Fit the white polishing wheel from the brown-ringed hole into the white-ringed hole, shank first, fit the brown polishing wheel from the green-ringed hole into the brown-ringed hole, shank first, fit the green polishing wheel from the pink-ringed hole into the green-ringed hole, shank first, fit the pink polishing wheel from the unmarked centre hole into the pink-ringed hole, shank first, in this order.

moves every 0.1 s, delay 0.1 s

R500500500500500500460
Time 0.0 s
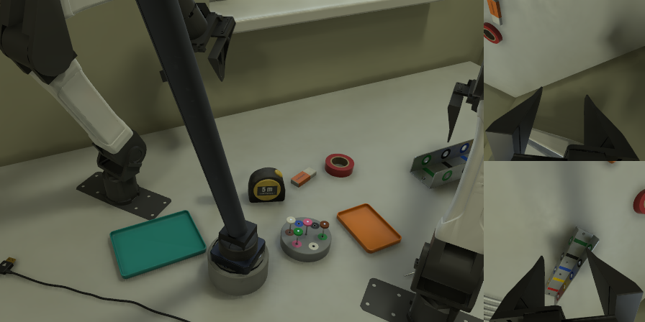C537 R611617418499600499412499547075 L482604461532588535414512549075

R494499498500499500460
R485499494500498500460
R470497488501496500473
R454494483501494499500
R445493480502492499500
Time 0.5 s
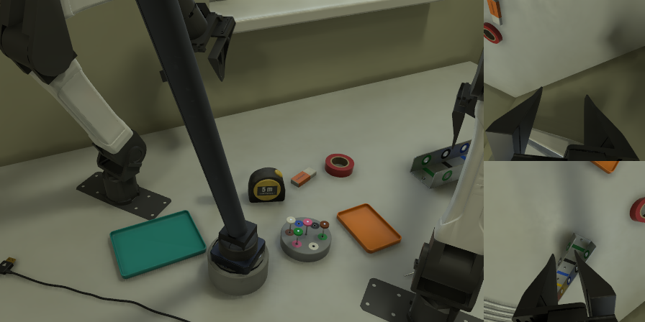C537 R603617415498600498410499543025 L482604461532588535414512549075

R442494478502492499500
R442497476501493499500
R442499475501493499500
R442501475500493499500
R443502476501492499500
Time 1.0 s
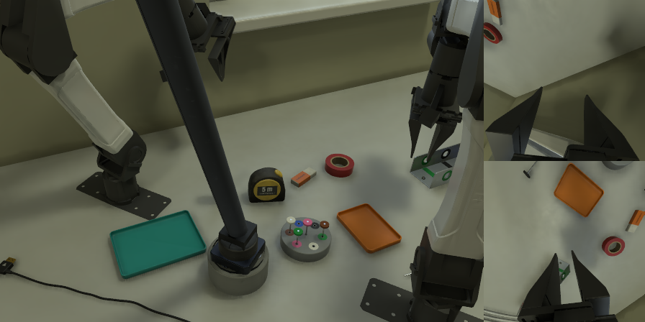C537 R580616407499600499406499533025 L482604461532588535414512549075

R443504476501492499500
R444506475501492499500
R444508475501493498500
R444509476501493498500
R444512476500493498500
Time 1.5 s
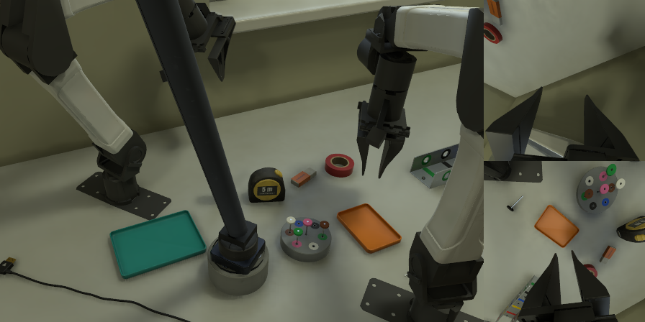C537 R553618396499600500402499522025 L482604461532588535414512549075

R445516475500492498500
R444516475500492499500
R441515477501492499500
R448515481501493499500
R459514484500494499500
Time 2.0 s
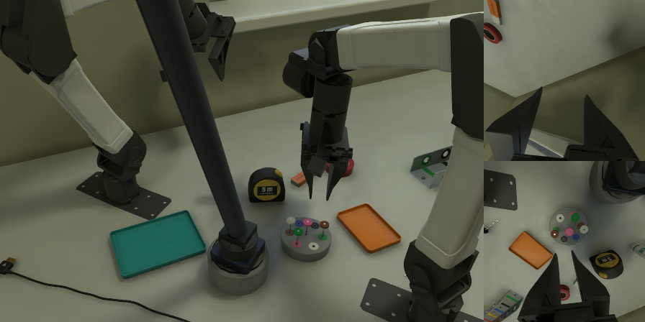C537 R528624387499600501401499510025 L482604461532588535414512549075

R472509490500496499500
R484504495
hold
hold
R496501503
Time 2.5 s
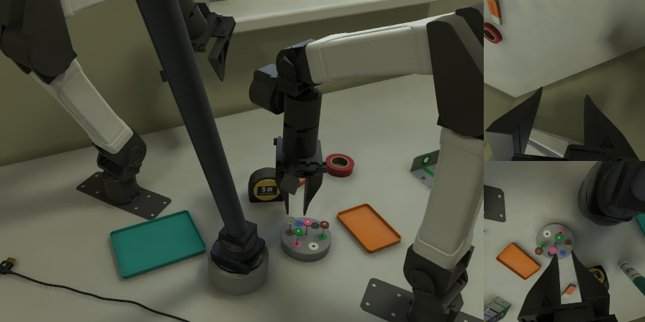C537 R522626383501600500400501507025 L482604461532588535414512549075

R494505501504499501500
R492509498506498502500
R494516497
R498519496502499500500
R500517499
R500513499
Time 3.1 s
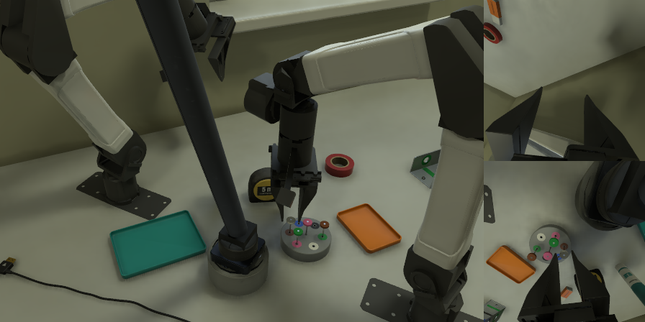C537 R520631383498600504400498505025 L482604461532588535414512549075

R501510499
hold
hold
R501505499500500498475
hold
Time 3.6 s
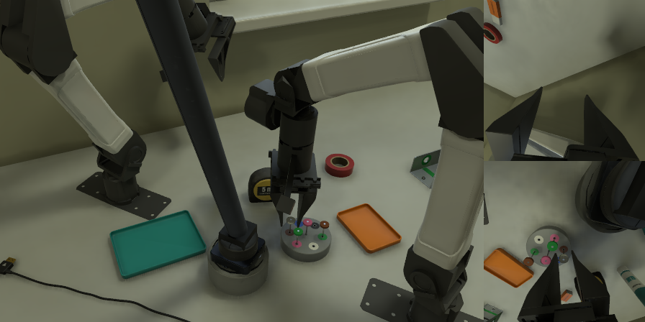C537 R520633383498600505400497505025 L482604461532588535414512549075

R501504499
hold
hold
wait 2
R501501501500500501500
R501498502500501504500
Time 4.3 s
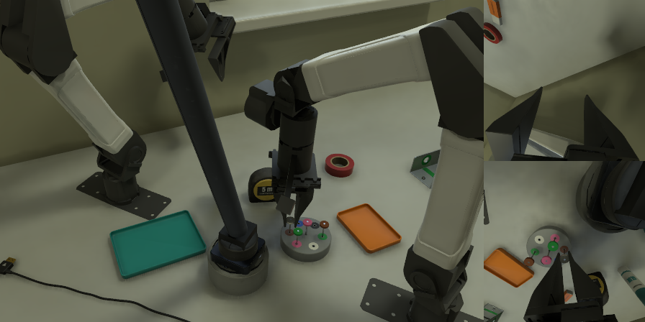C537 R520633383498600505400498505015 L482604461532588535414512549075

R501491502
R500483502501500504500
R500479501501500503500
R498476501
R497479502
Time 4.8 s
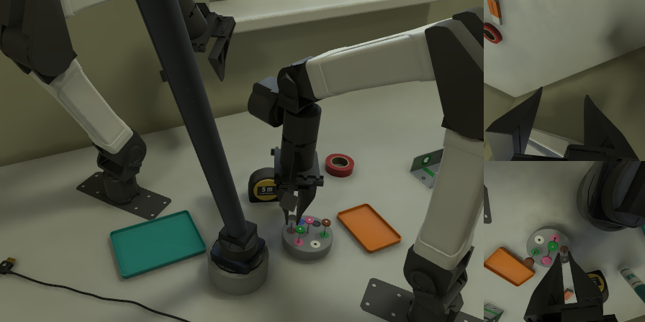C537 R521631383497600504400497505015 L482604461532588535414512549075

R497484502
hold
hold
hold
R499501499500500500500
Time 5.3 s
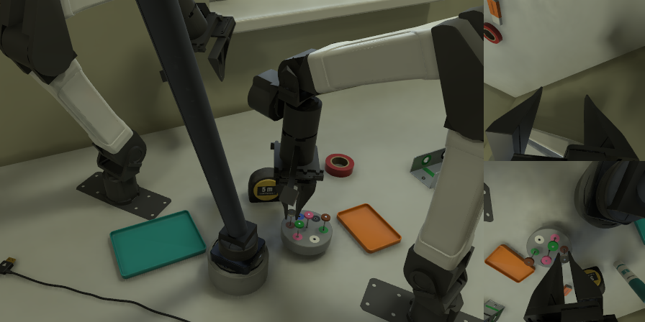C537 R520629383496600505400496505015 L482604461532588535414512549075

R499511498500500498500
R500515498500500497500
R501515496
R501510495
R501506495498500498500
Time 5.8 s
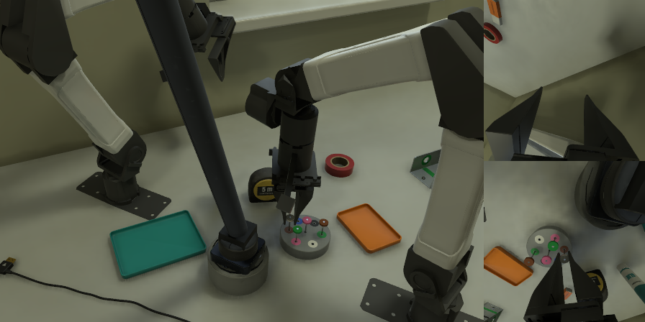C537 R520633384497600507400497505015 L482604461532588535414512549075

R501505495
hold
hold
R501502499499500501500
R502497502499500504500
R501491503499501505500
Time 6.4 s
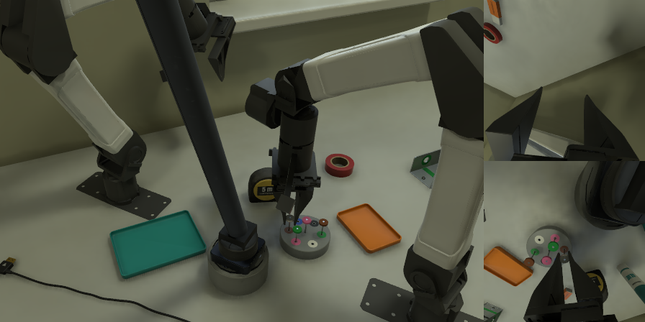C537 R520633384496600506400496505015 L482604461532588535414512549075

R500484502
R499480502
R498479502
R498482502
hold
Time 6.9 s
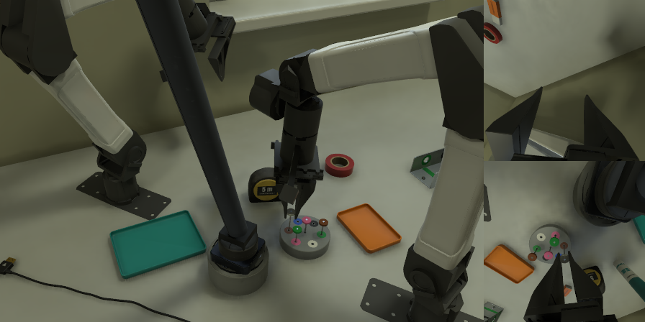C537 R520628384494600505400494506015 L482604461532588535414512549075

R499493501501500502500
hold
hold
R499486501
R499477500
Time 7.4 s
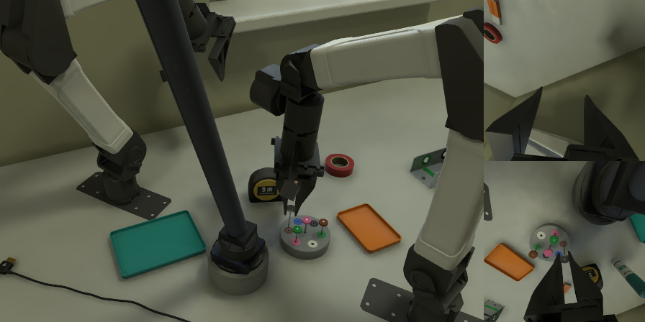C537 R520627384494600505400494506015 L482604461532588535414512549075

R502471499501500501500
R507473496502500500500
R515482488501500499500
R523492482501500498500
R524500481502499499500
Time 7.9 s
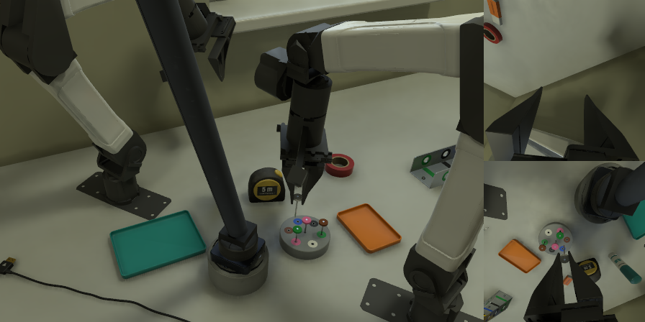C537 R524618381495600506400494506015 L482604461532588535414512549075

R523507483502499500500
R517516489
R511524495
R506527498500500499500
R503525499499500498500
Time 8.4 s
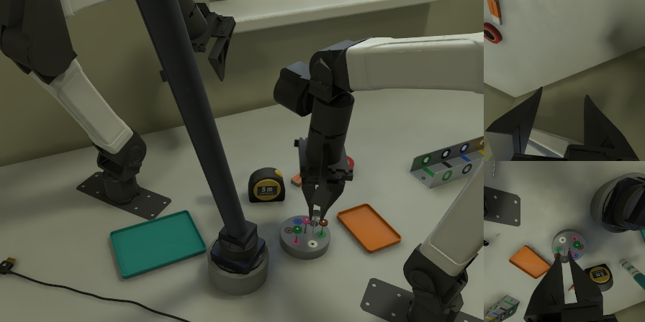C537 R530625376495600507400495505015 L482604461532588535414512549075

R502517500
hold
R503507500
hold
hold
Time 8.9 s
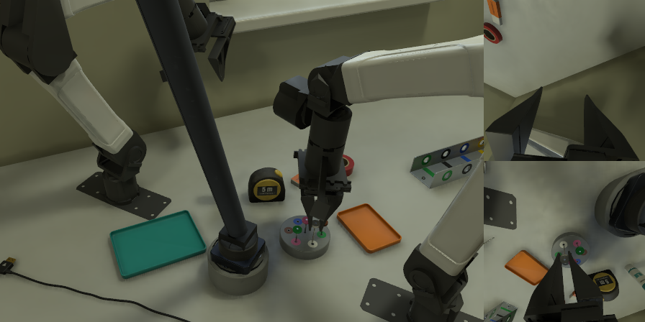C537 R530629376495600507400495505015 L482604461532588535414512549075

hold
hold
R499499501500501500500
R497495501499502501500
R497495502499502502500
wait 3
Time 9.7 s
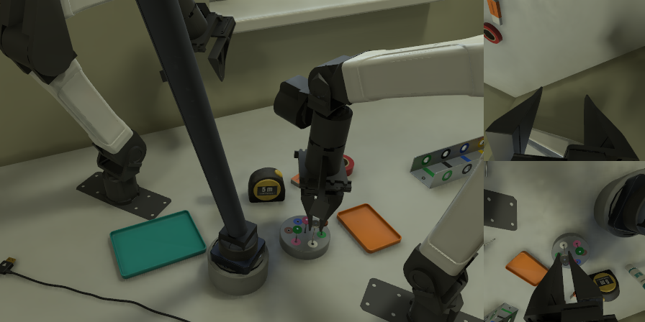C537 R530628376495600506400494506015 L482604461532588535414512549075

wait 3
R498498503501502500500
R499500503501503499500
R500501503
R500502502500502498500
R500505501498501497500
R500506501
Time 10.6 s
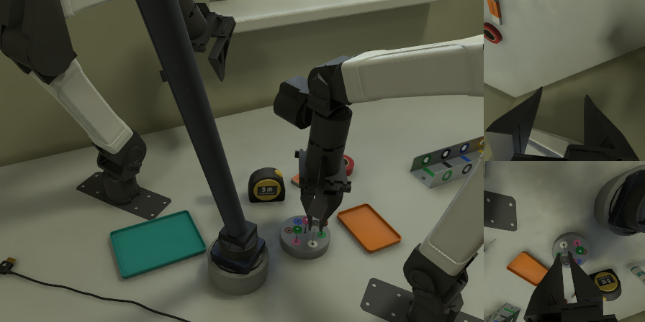C537 R530629376497600505400496508015 L482604461532588535414512549075

R500505501498501498500
hold
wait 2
R499504500501498500500
R498508498502495501500
R499513498501495501500
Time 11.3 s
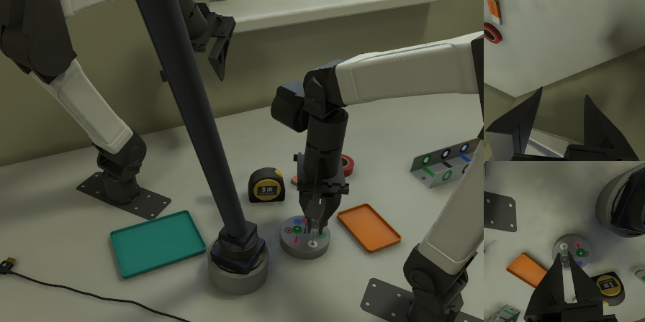C537 R530630376497600504400497508015 L482604461532588535414512549075

R500514497500497500500
R500511498
hold
hold
R500500500500500500500
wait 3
R500500500500500500510
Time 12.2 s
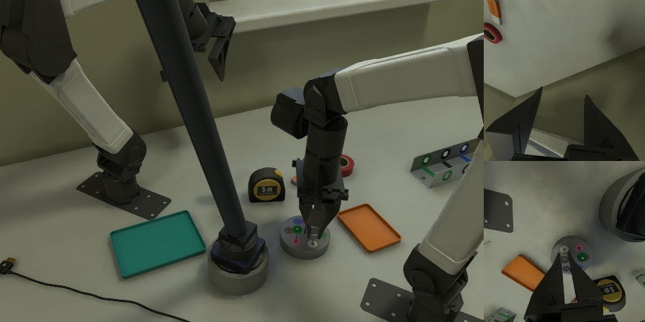C537 R530633376497600505400496505015 L482604461532588535414512549075

hold
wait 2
R499497499
R498488499500499501500
R500481502
R503479508501500500500
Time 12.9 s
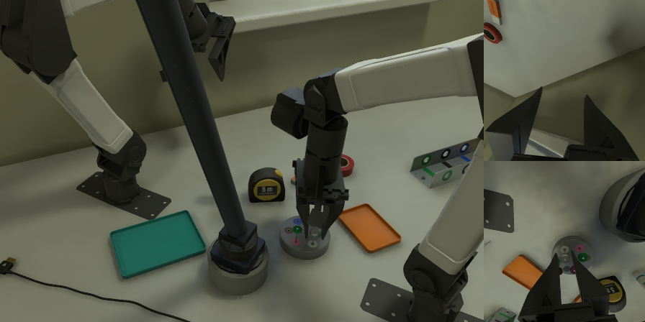C537 R530632376497600504400497505025 L482604461532588535414512549075

R507483513501501499500
R510490520
R511497521501501498500
R511505514500500497500
R510508506
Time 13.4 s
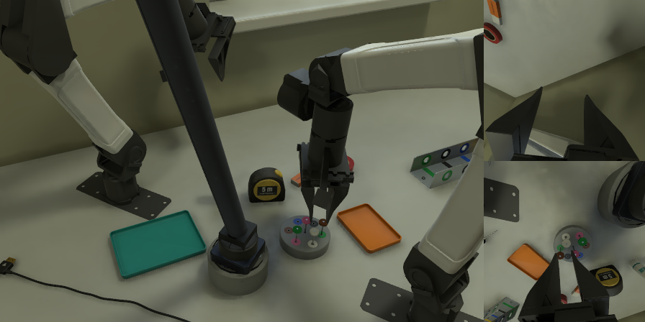C537 R533628381499600505400498506025 L482604461532588535414512549075

R506506503
R504505501499500499500
R504504500
hold
R503504499499500498500
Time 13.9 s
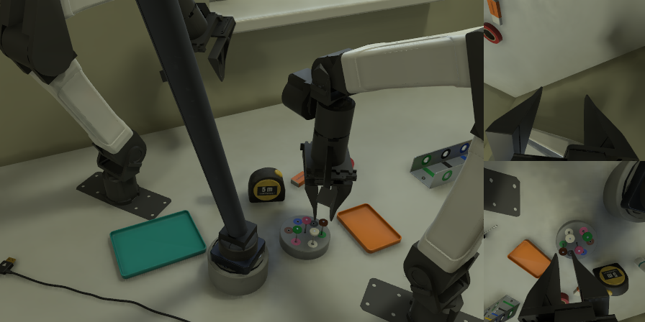C537 R534629383499600505400499506025 L482604461532588535414512549075

R505504497498500497500
R506506497
R505510498
R503513500
R502514500500500499500
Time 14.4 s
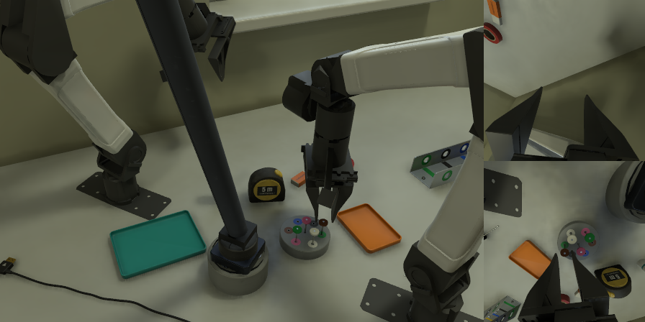C537 R535630382501600504400500506025 L482604461532588535414512549075

R502512500
hold
hold
hold
R502503500500500499475
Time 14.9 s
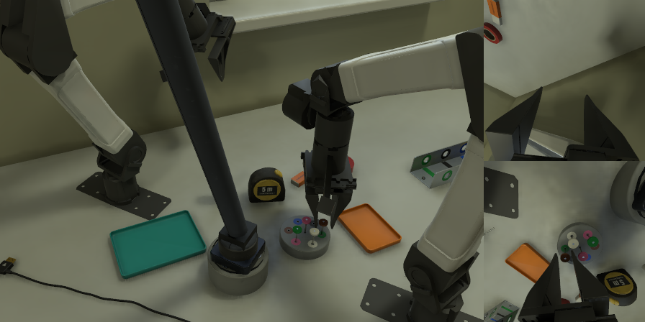C537 R535633382500600504400500506025 L482604461532588535414512549075

hold
hold
hold
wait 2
R500500500500500497500
R498496500
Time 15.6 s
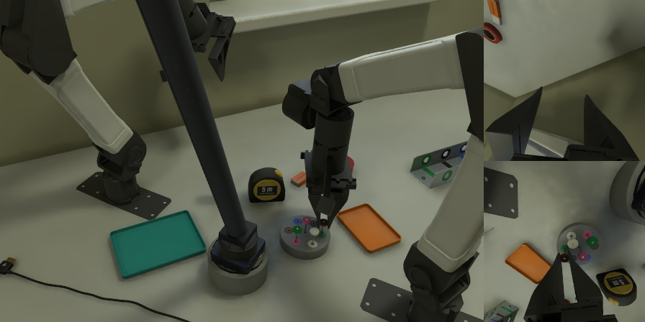C537 R535633382500600504400500506015 L482604461532588535414512549075

R497490501
R497484501501499499500
R497481501502499500500
R498482501
R498486501
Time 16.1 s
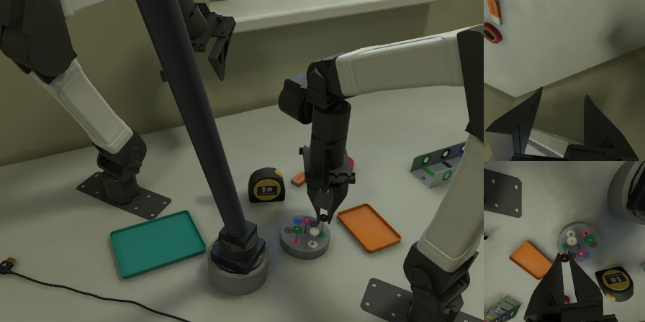C537 R535629382503600504400503505015 L482604461532588535414512549075

hold
hold
hold
R498486501
R497477500501500501500
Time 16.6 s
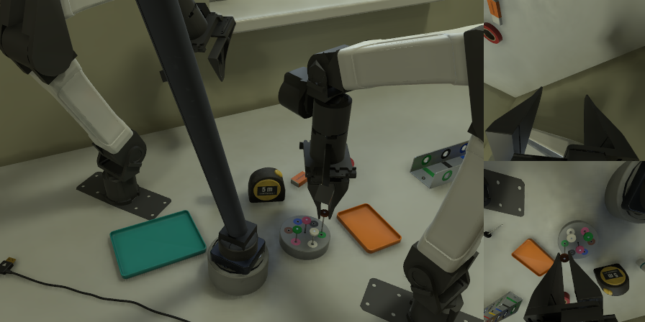C537 R535626382503600504400503505015 L482604461532588535414512549075

R493473500500500501500
R487476500499500501500
R476483502500500502500
R466491504500500503500
R464499504500500503500
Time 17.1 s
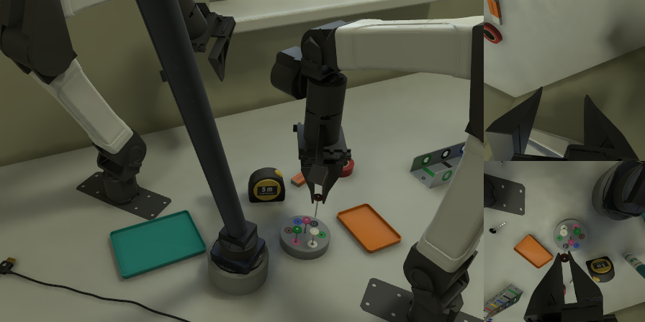C537 R529618382501600505400501505015 L482604461532588535414512549075

R467505504
R477516502499500502500
R487525499499500501500
R494527498
R498525496
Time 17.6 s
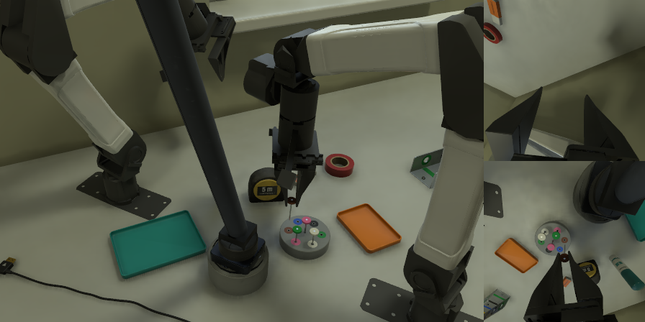C537 R520624384498600505400498505015 L482604461532588535414512549075

R500518497498500499500
hold
hold
R499504497
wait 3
R500504500500503499500
R501504502501505498500
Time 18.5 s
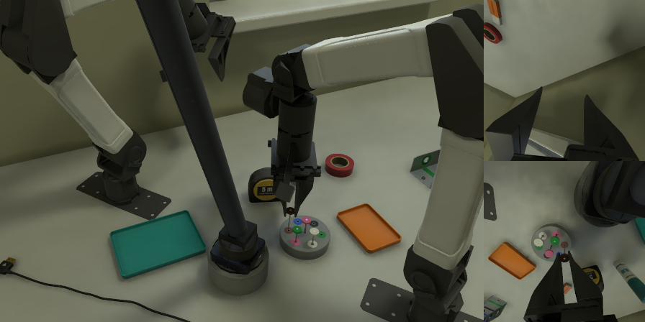C537 R520628384499600505400499505015 L482604461532588535414512549075

R501505502500504497500
R501506501
R501507500498501497500
R501507500
R501506500
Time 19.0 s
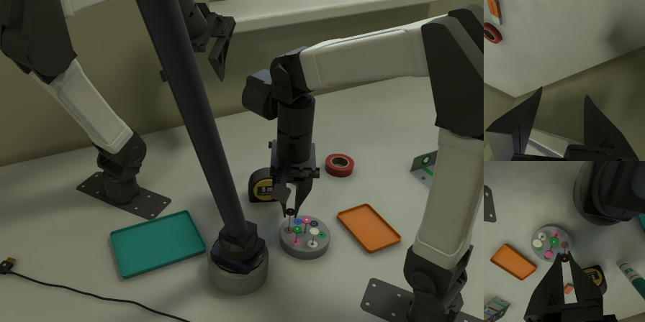C537 R520629384501600505400501509015 L482604461532588535414512549075

R501505499499500498500
hold
hold
R502508500499499500500
R503512500498497501500
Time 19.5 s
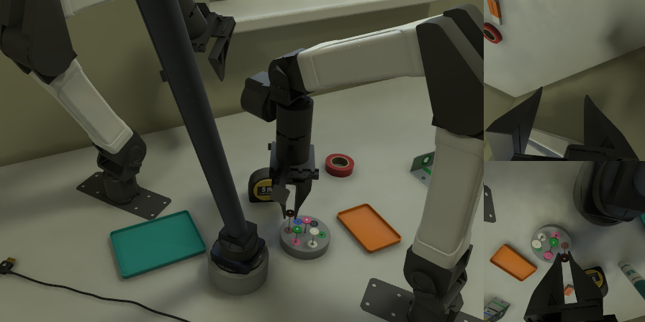C537 R520630384502600504400502509015 L482604461532588535414512549075

R502515499
R502514499
R502511499
hold
hold
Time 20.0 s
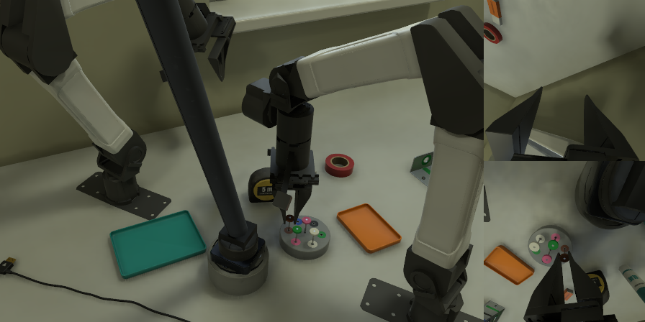C537 R520633384501600504400500506015 L482604461532588535414512549075

R500500500500500500500
hold
hold
hold
R500500500500500500510
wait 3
R500497501
R500489501500500501500
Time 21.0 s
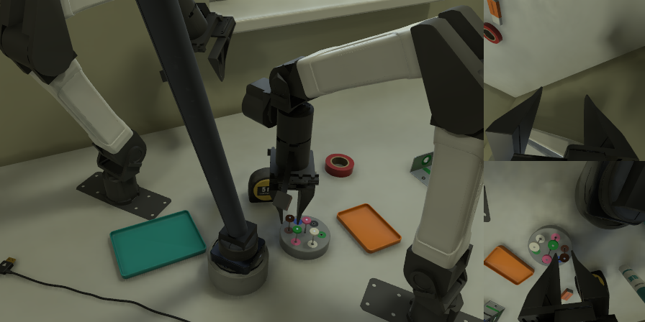C537 R520633384501600504400500506025 L482604461532588535414512549075

R500483499500500502500
R501480492500500502500
R502483485
R502489483501499503500
R502498483502499504500
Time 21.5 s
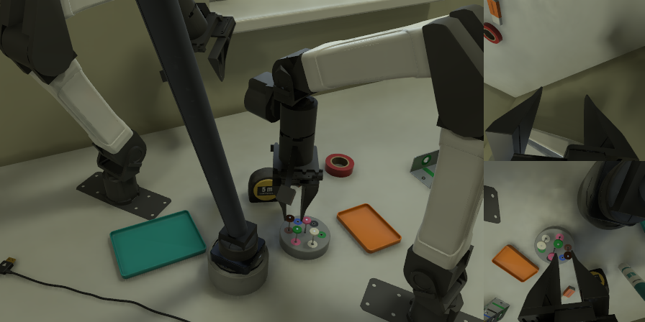C537 R521627381500600503400500507025 L482604461532588535414512549075

R504504484
R503506488
hold
hold
hold
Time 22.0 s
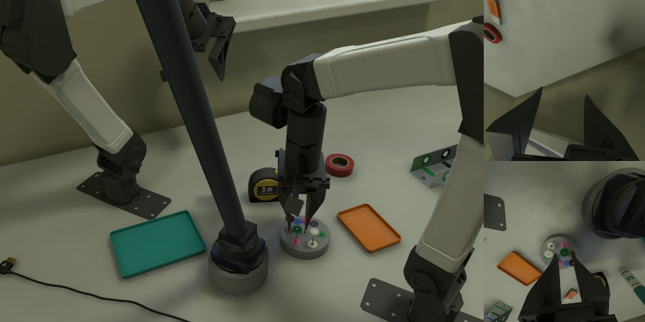C537 R522629377498600505400498506025 L482604461532588535414512549075

R500506497499498501500
R502513497498496500500
R502515497
R500514498
R500511498
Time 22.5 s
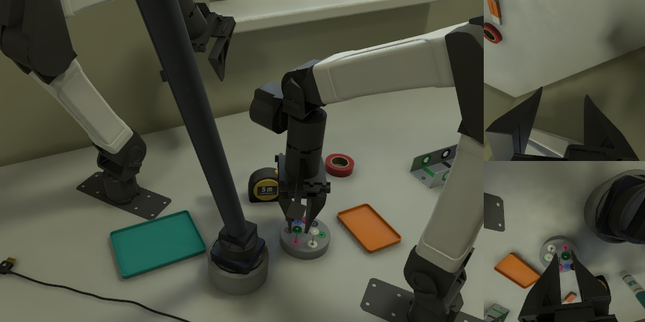C537 R523632377498600504400498503025 L482604461532588535414512549075

hold
hold
R501504498499499499475
hold
hold
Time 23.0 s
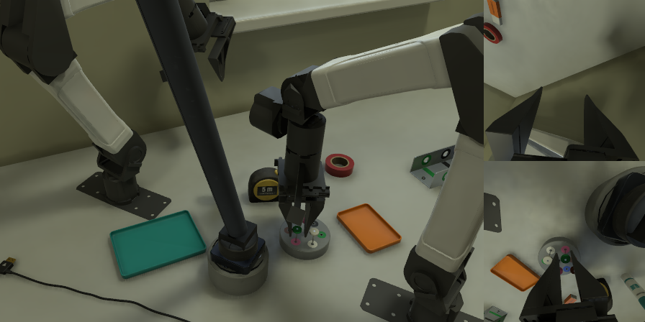C537 R522633377498600504400498503015 L482604461532588535414512549075

hold
hold
hold
R501501500498502500500
R500497502498504500500
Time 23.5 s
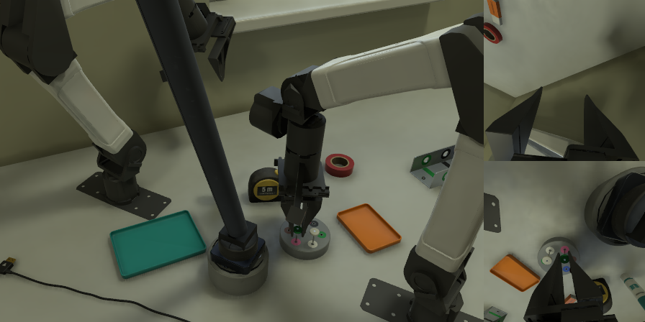C537 R522633377498600504400497503015 L482604461532588535414512549075

R500490502498504501500
R499483502500503502500
R498479502
R498478502
R498482502
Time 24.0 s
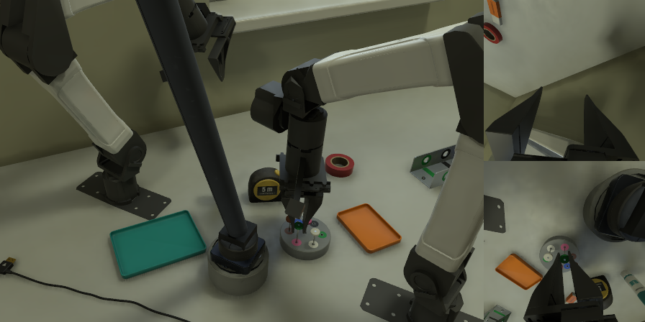C537 R523629377498600503400498506015 L482604461532588535414512549075

hold
hold
hold
R499486501
R500478501
R503473504502500501500
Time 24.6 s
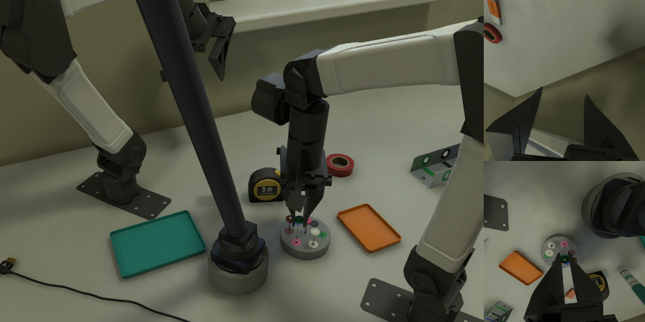C537 R523625377498600503400497506015 L482604461532588535414512549075

R509474506
R519483507502500499500
R527492508501499498500
R527499511502499499500
R525506512503499500500
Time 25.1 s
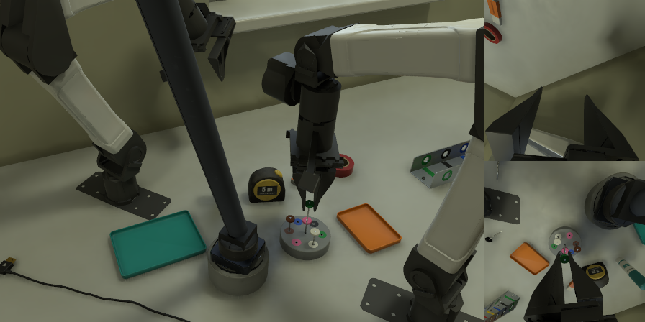C537 R529619380498600504400498505015 L482604461532588535414512549075

R520517508
R513526505500499499500
R507527502
R504522501
R503516501
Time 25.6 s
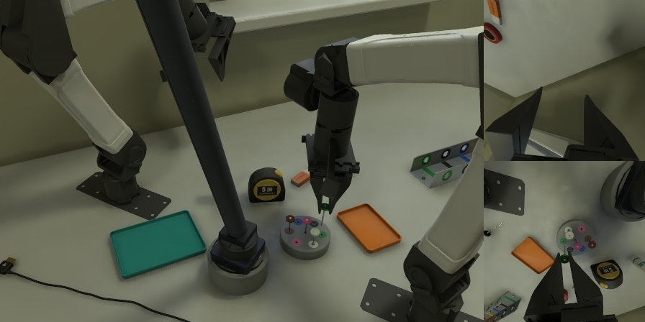C537 R535625382498600506400498504015 L482604461532588535414512549075

hold
R503506500
hold
hold
hold
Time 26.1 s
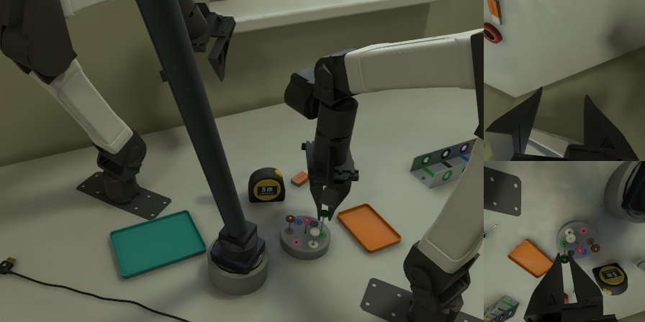C537 R535628382498600506400498504015 L482604461532588535414512549075

hold
R503503498498501498500
R503503497497502498500
R503503497497503497500
R502503498
R502504498497501498500
R502505499497501498500
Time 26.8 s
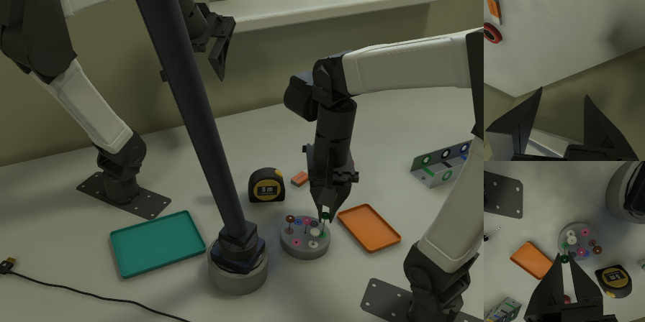C537 R535629381500600503400500506015 L482604461532588535414512549075

R502505499
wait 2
R501499500499500499500
R499494502501500500500
R498495502503498501500
R498497502505496502500
R498498502
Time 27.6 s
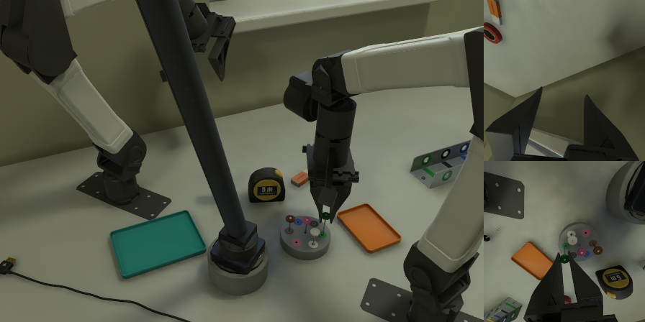C537 R535629381500600503400500506015 L482604461532588535414512549075

hold
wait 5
R502501497499500499500
R503503496498500498500
R503503496497501497500
R502504497
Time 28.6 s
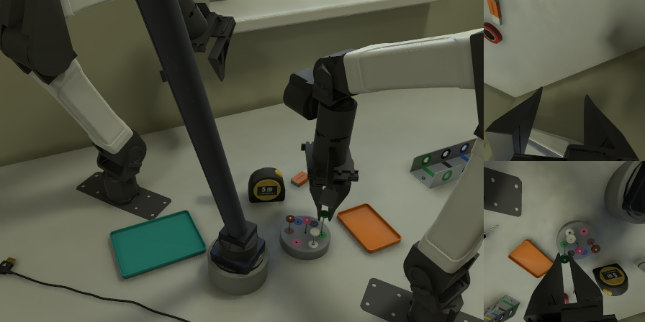C537 R535628382499600505400499504015 L482604461532588535414512549075

R502506497497500497500
R502506498497500497500
R502505498497500497500
hold
R502505498
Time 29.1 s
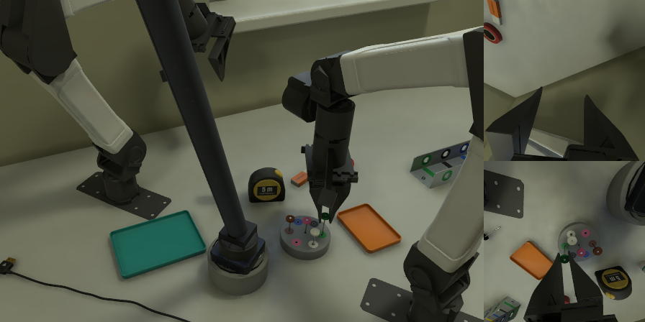C537 R535629381501600503400501505015 L482604461532588535414512549075

hold
R502504498
R500499500500500499500
R499495502501500500500
R499495502503499501500
R499497502504497502500
hold
R500499500
hold
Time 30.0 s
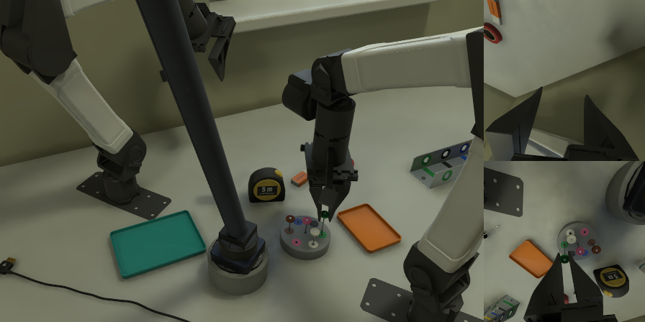C537 R534628382499600505400499503015 L482604461532588535414512549075

R502501498501499500500
hold
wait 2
R501502500500499499500
R501504499498498498500
R501506499497498498500
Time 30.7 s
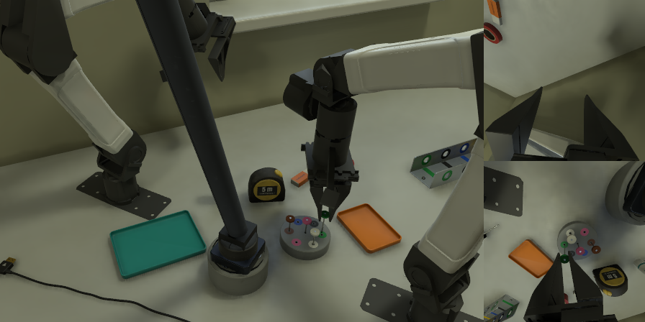C537 R535628382499600506400499503015 L482604461532588535414512549075

R501508499497499497500
hold
R501504499
hold
hold
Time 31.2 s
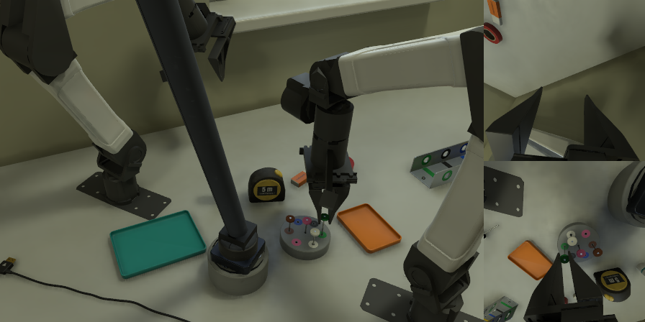C537 R535630381501600503400501502015 L482604461532588535414512549075

R501507499499501498500
R501512499500502498500
R501514499
R502514499
R502511499500500499500
R502509499
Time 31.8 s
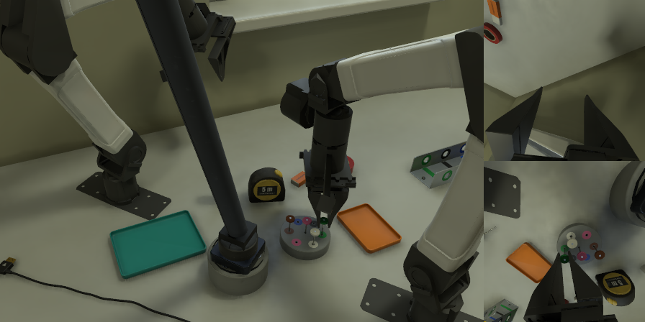C537 R535633381501600504400501504015 L482604461532588535414512549075

hold
hold
R500500500500500500500
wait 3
R500500500500500500510
hold
hold
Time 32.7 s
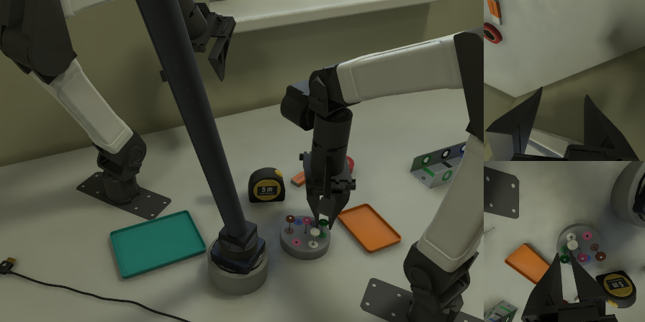C537 R535633381501600504400500504025 L482604461532588535414512549075

hold
R500497500
R499488500501500500500
R496480500
R490478502501500501500
R483482503501500502500
R478491504501500503500
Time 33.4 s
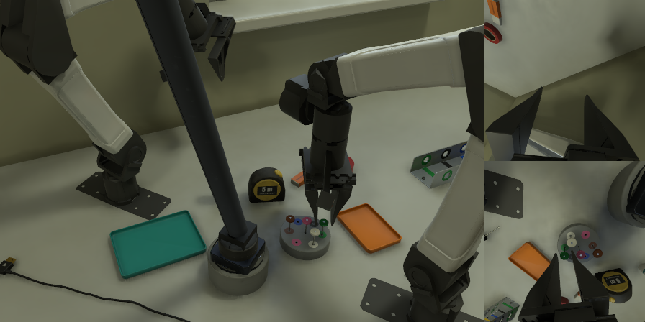C537 R533628381501600503400501504025 L482604461532588535414512549075

R478500504
R485507501
R491509499499500500500
R495506499
hold
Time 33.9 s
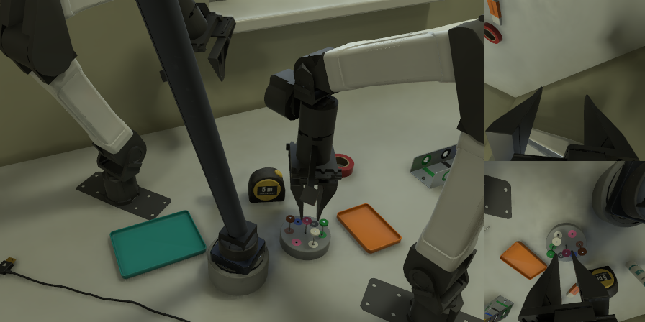C537 R527629382499600504400499504025 L482604461532588535414512549075

hold
hold
R500509498498499499500
R500513499499497499500
R500515499
R500513499
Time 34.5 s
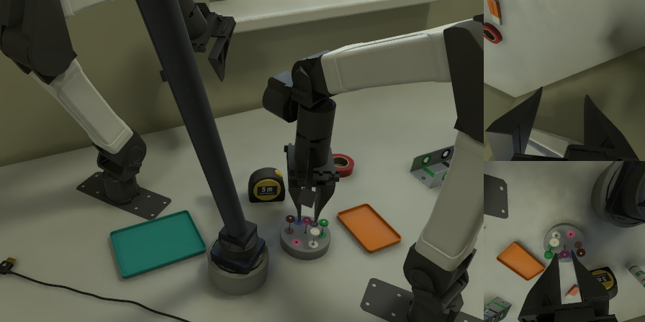C537 R527631383499600504400499502025 L482604461532588535414512549075

hold
R500506498
hold
R501504498499499499475
R501504498
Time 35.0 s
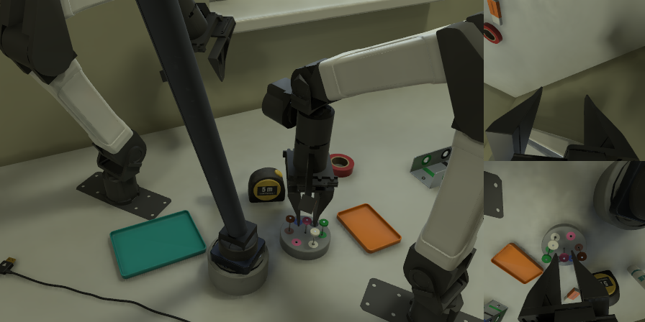C537 R527633383499600505400499502025 L482604461532588535414512549075

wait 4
R502500497499501500500
R502496497499503501500
R500490499499503502500
R498483501500502503500
R497478501
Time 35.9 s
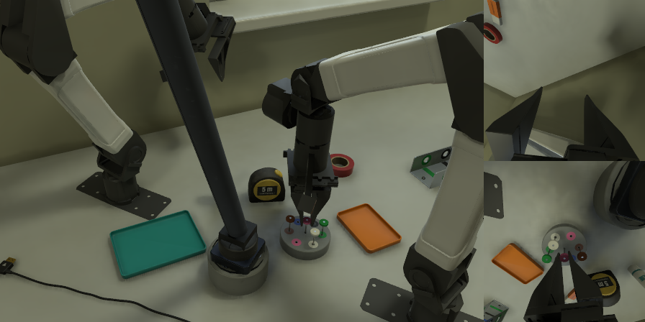C537 R528632383499600504400499503015 L482604461532588535414512549075

R497478501
R497483500501501502500
hold
hold
R498495501
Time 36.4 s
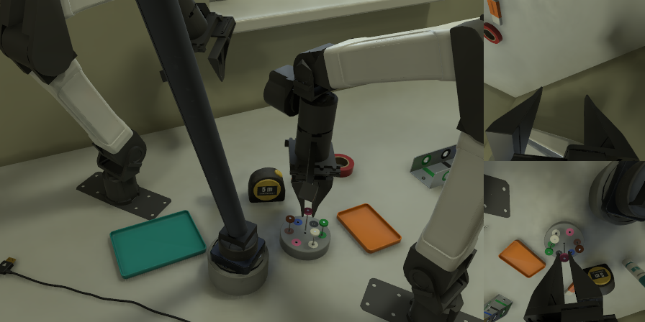C537 R527627383498600505400498504015 L482604461532588535414512549075

R497495500
R493492496501500502500
R490491491501499503500
R487495485
R486500483
R490505484
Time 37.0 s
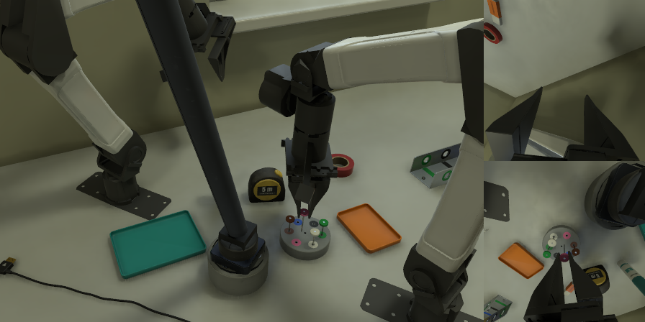C537 R524625379496600506400496503015 L482604461532588535414512549075

R494507488
R497505492
hold
hold
hold
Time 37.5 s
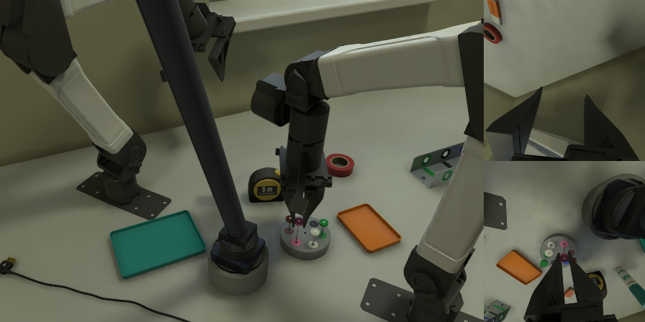C537 R522627377496600505400496503015 L482604461532588535414512549075

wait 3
R500503500500503500500
R500504501500505498500
R501505501500505497500
R501507500499503497500
R501508500498501497500
R501509500498500496500
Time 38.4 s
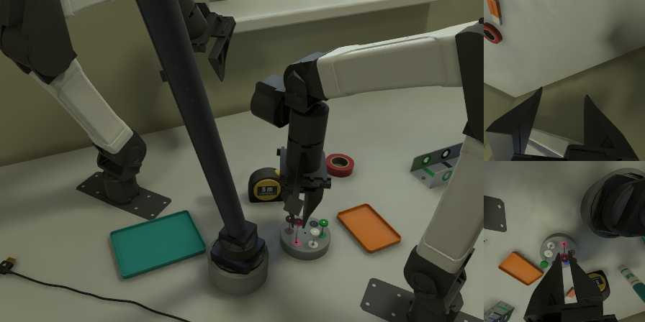C537 R522628377498600505400498508015 L482604461532588535414512549075

R501507499
hold
hold
R501505499500498501500
R501508499500496503500
R502512498500495502500
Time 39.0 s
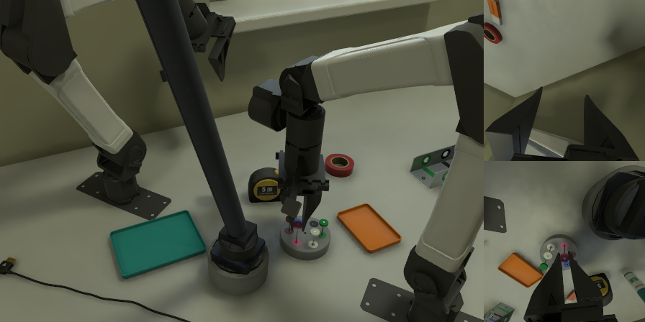C537 R522630377500600504400499508015 L482604461532588535414512549075

R502512498499497501500
R502509498
hold
hold
R500500500500500500500
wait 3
R500500500500500500510
hold
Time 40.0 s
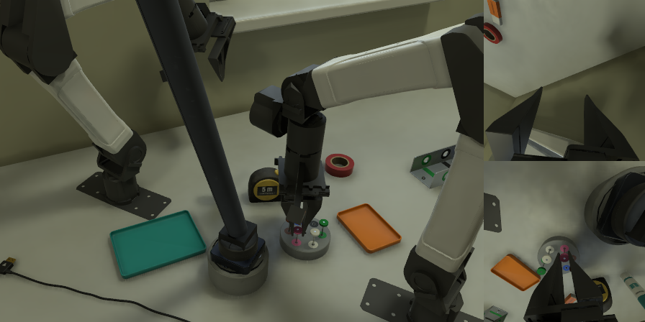C537 R522632377498600504400498504015 L482604461532588535414512549075

hold
hold
R500497500
R499488500500500501500
R499475500
R498460500
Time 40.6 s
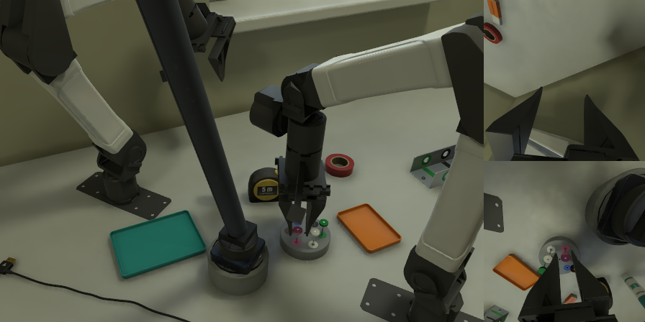C537 R523630377499600503400499503025 L482604461532588535414512549075

R498451500
R498450500
R499457499501500502500
R499471498
hold
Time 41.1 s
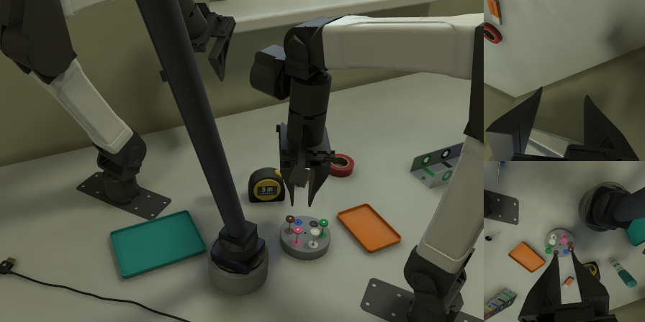C537 R523614377498600504400498503025 L482604461532588535414512549075

hold
hold
hold
hold
hold
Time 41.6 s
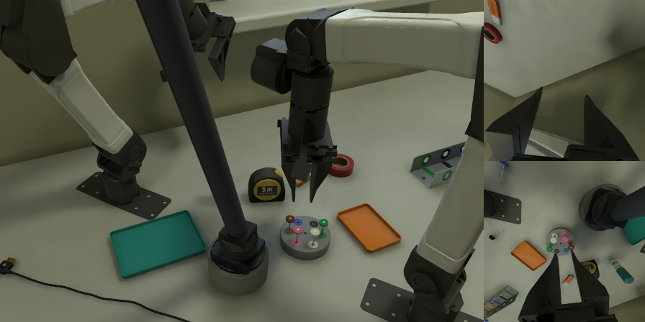C537 R523613377498600504400498503025 L482604461532588535414512549075

hold
hold
hold
hold
hold
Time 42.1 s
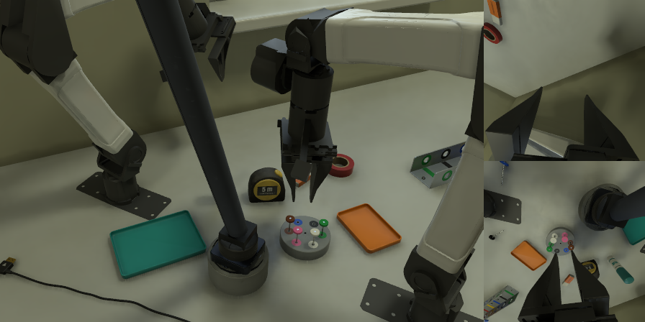C537 R523613377498600504400498503025 L482604461532588535414512549075

done
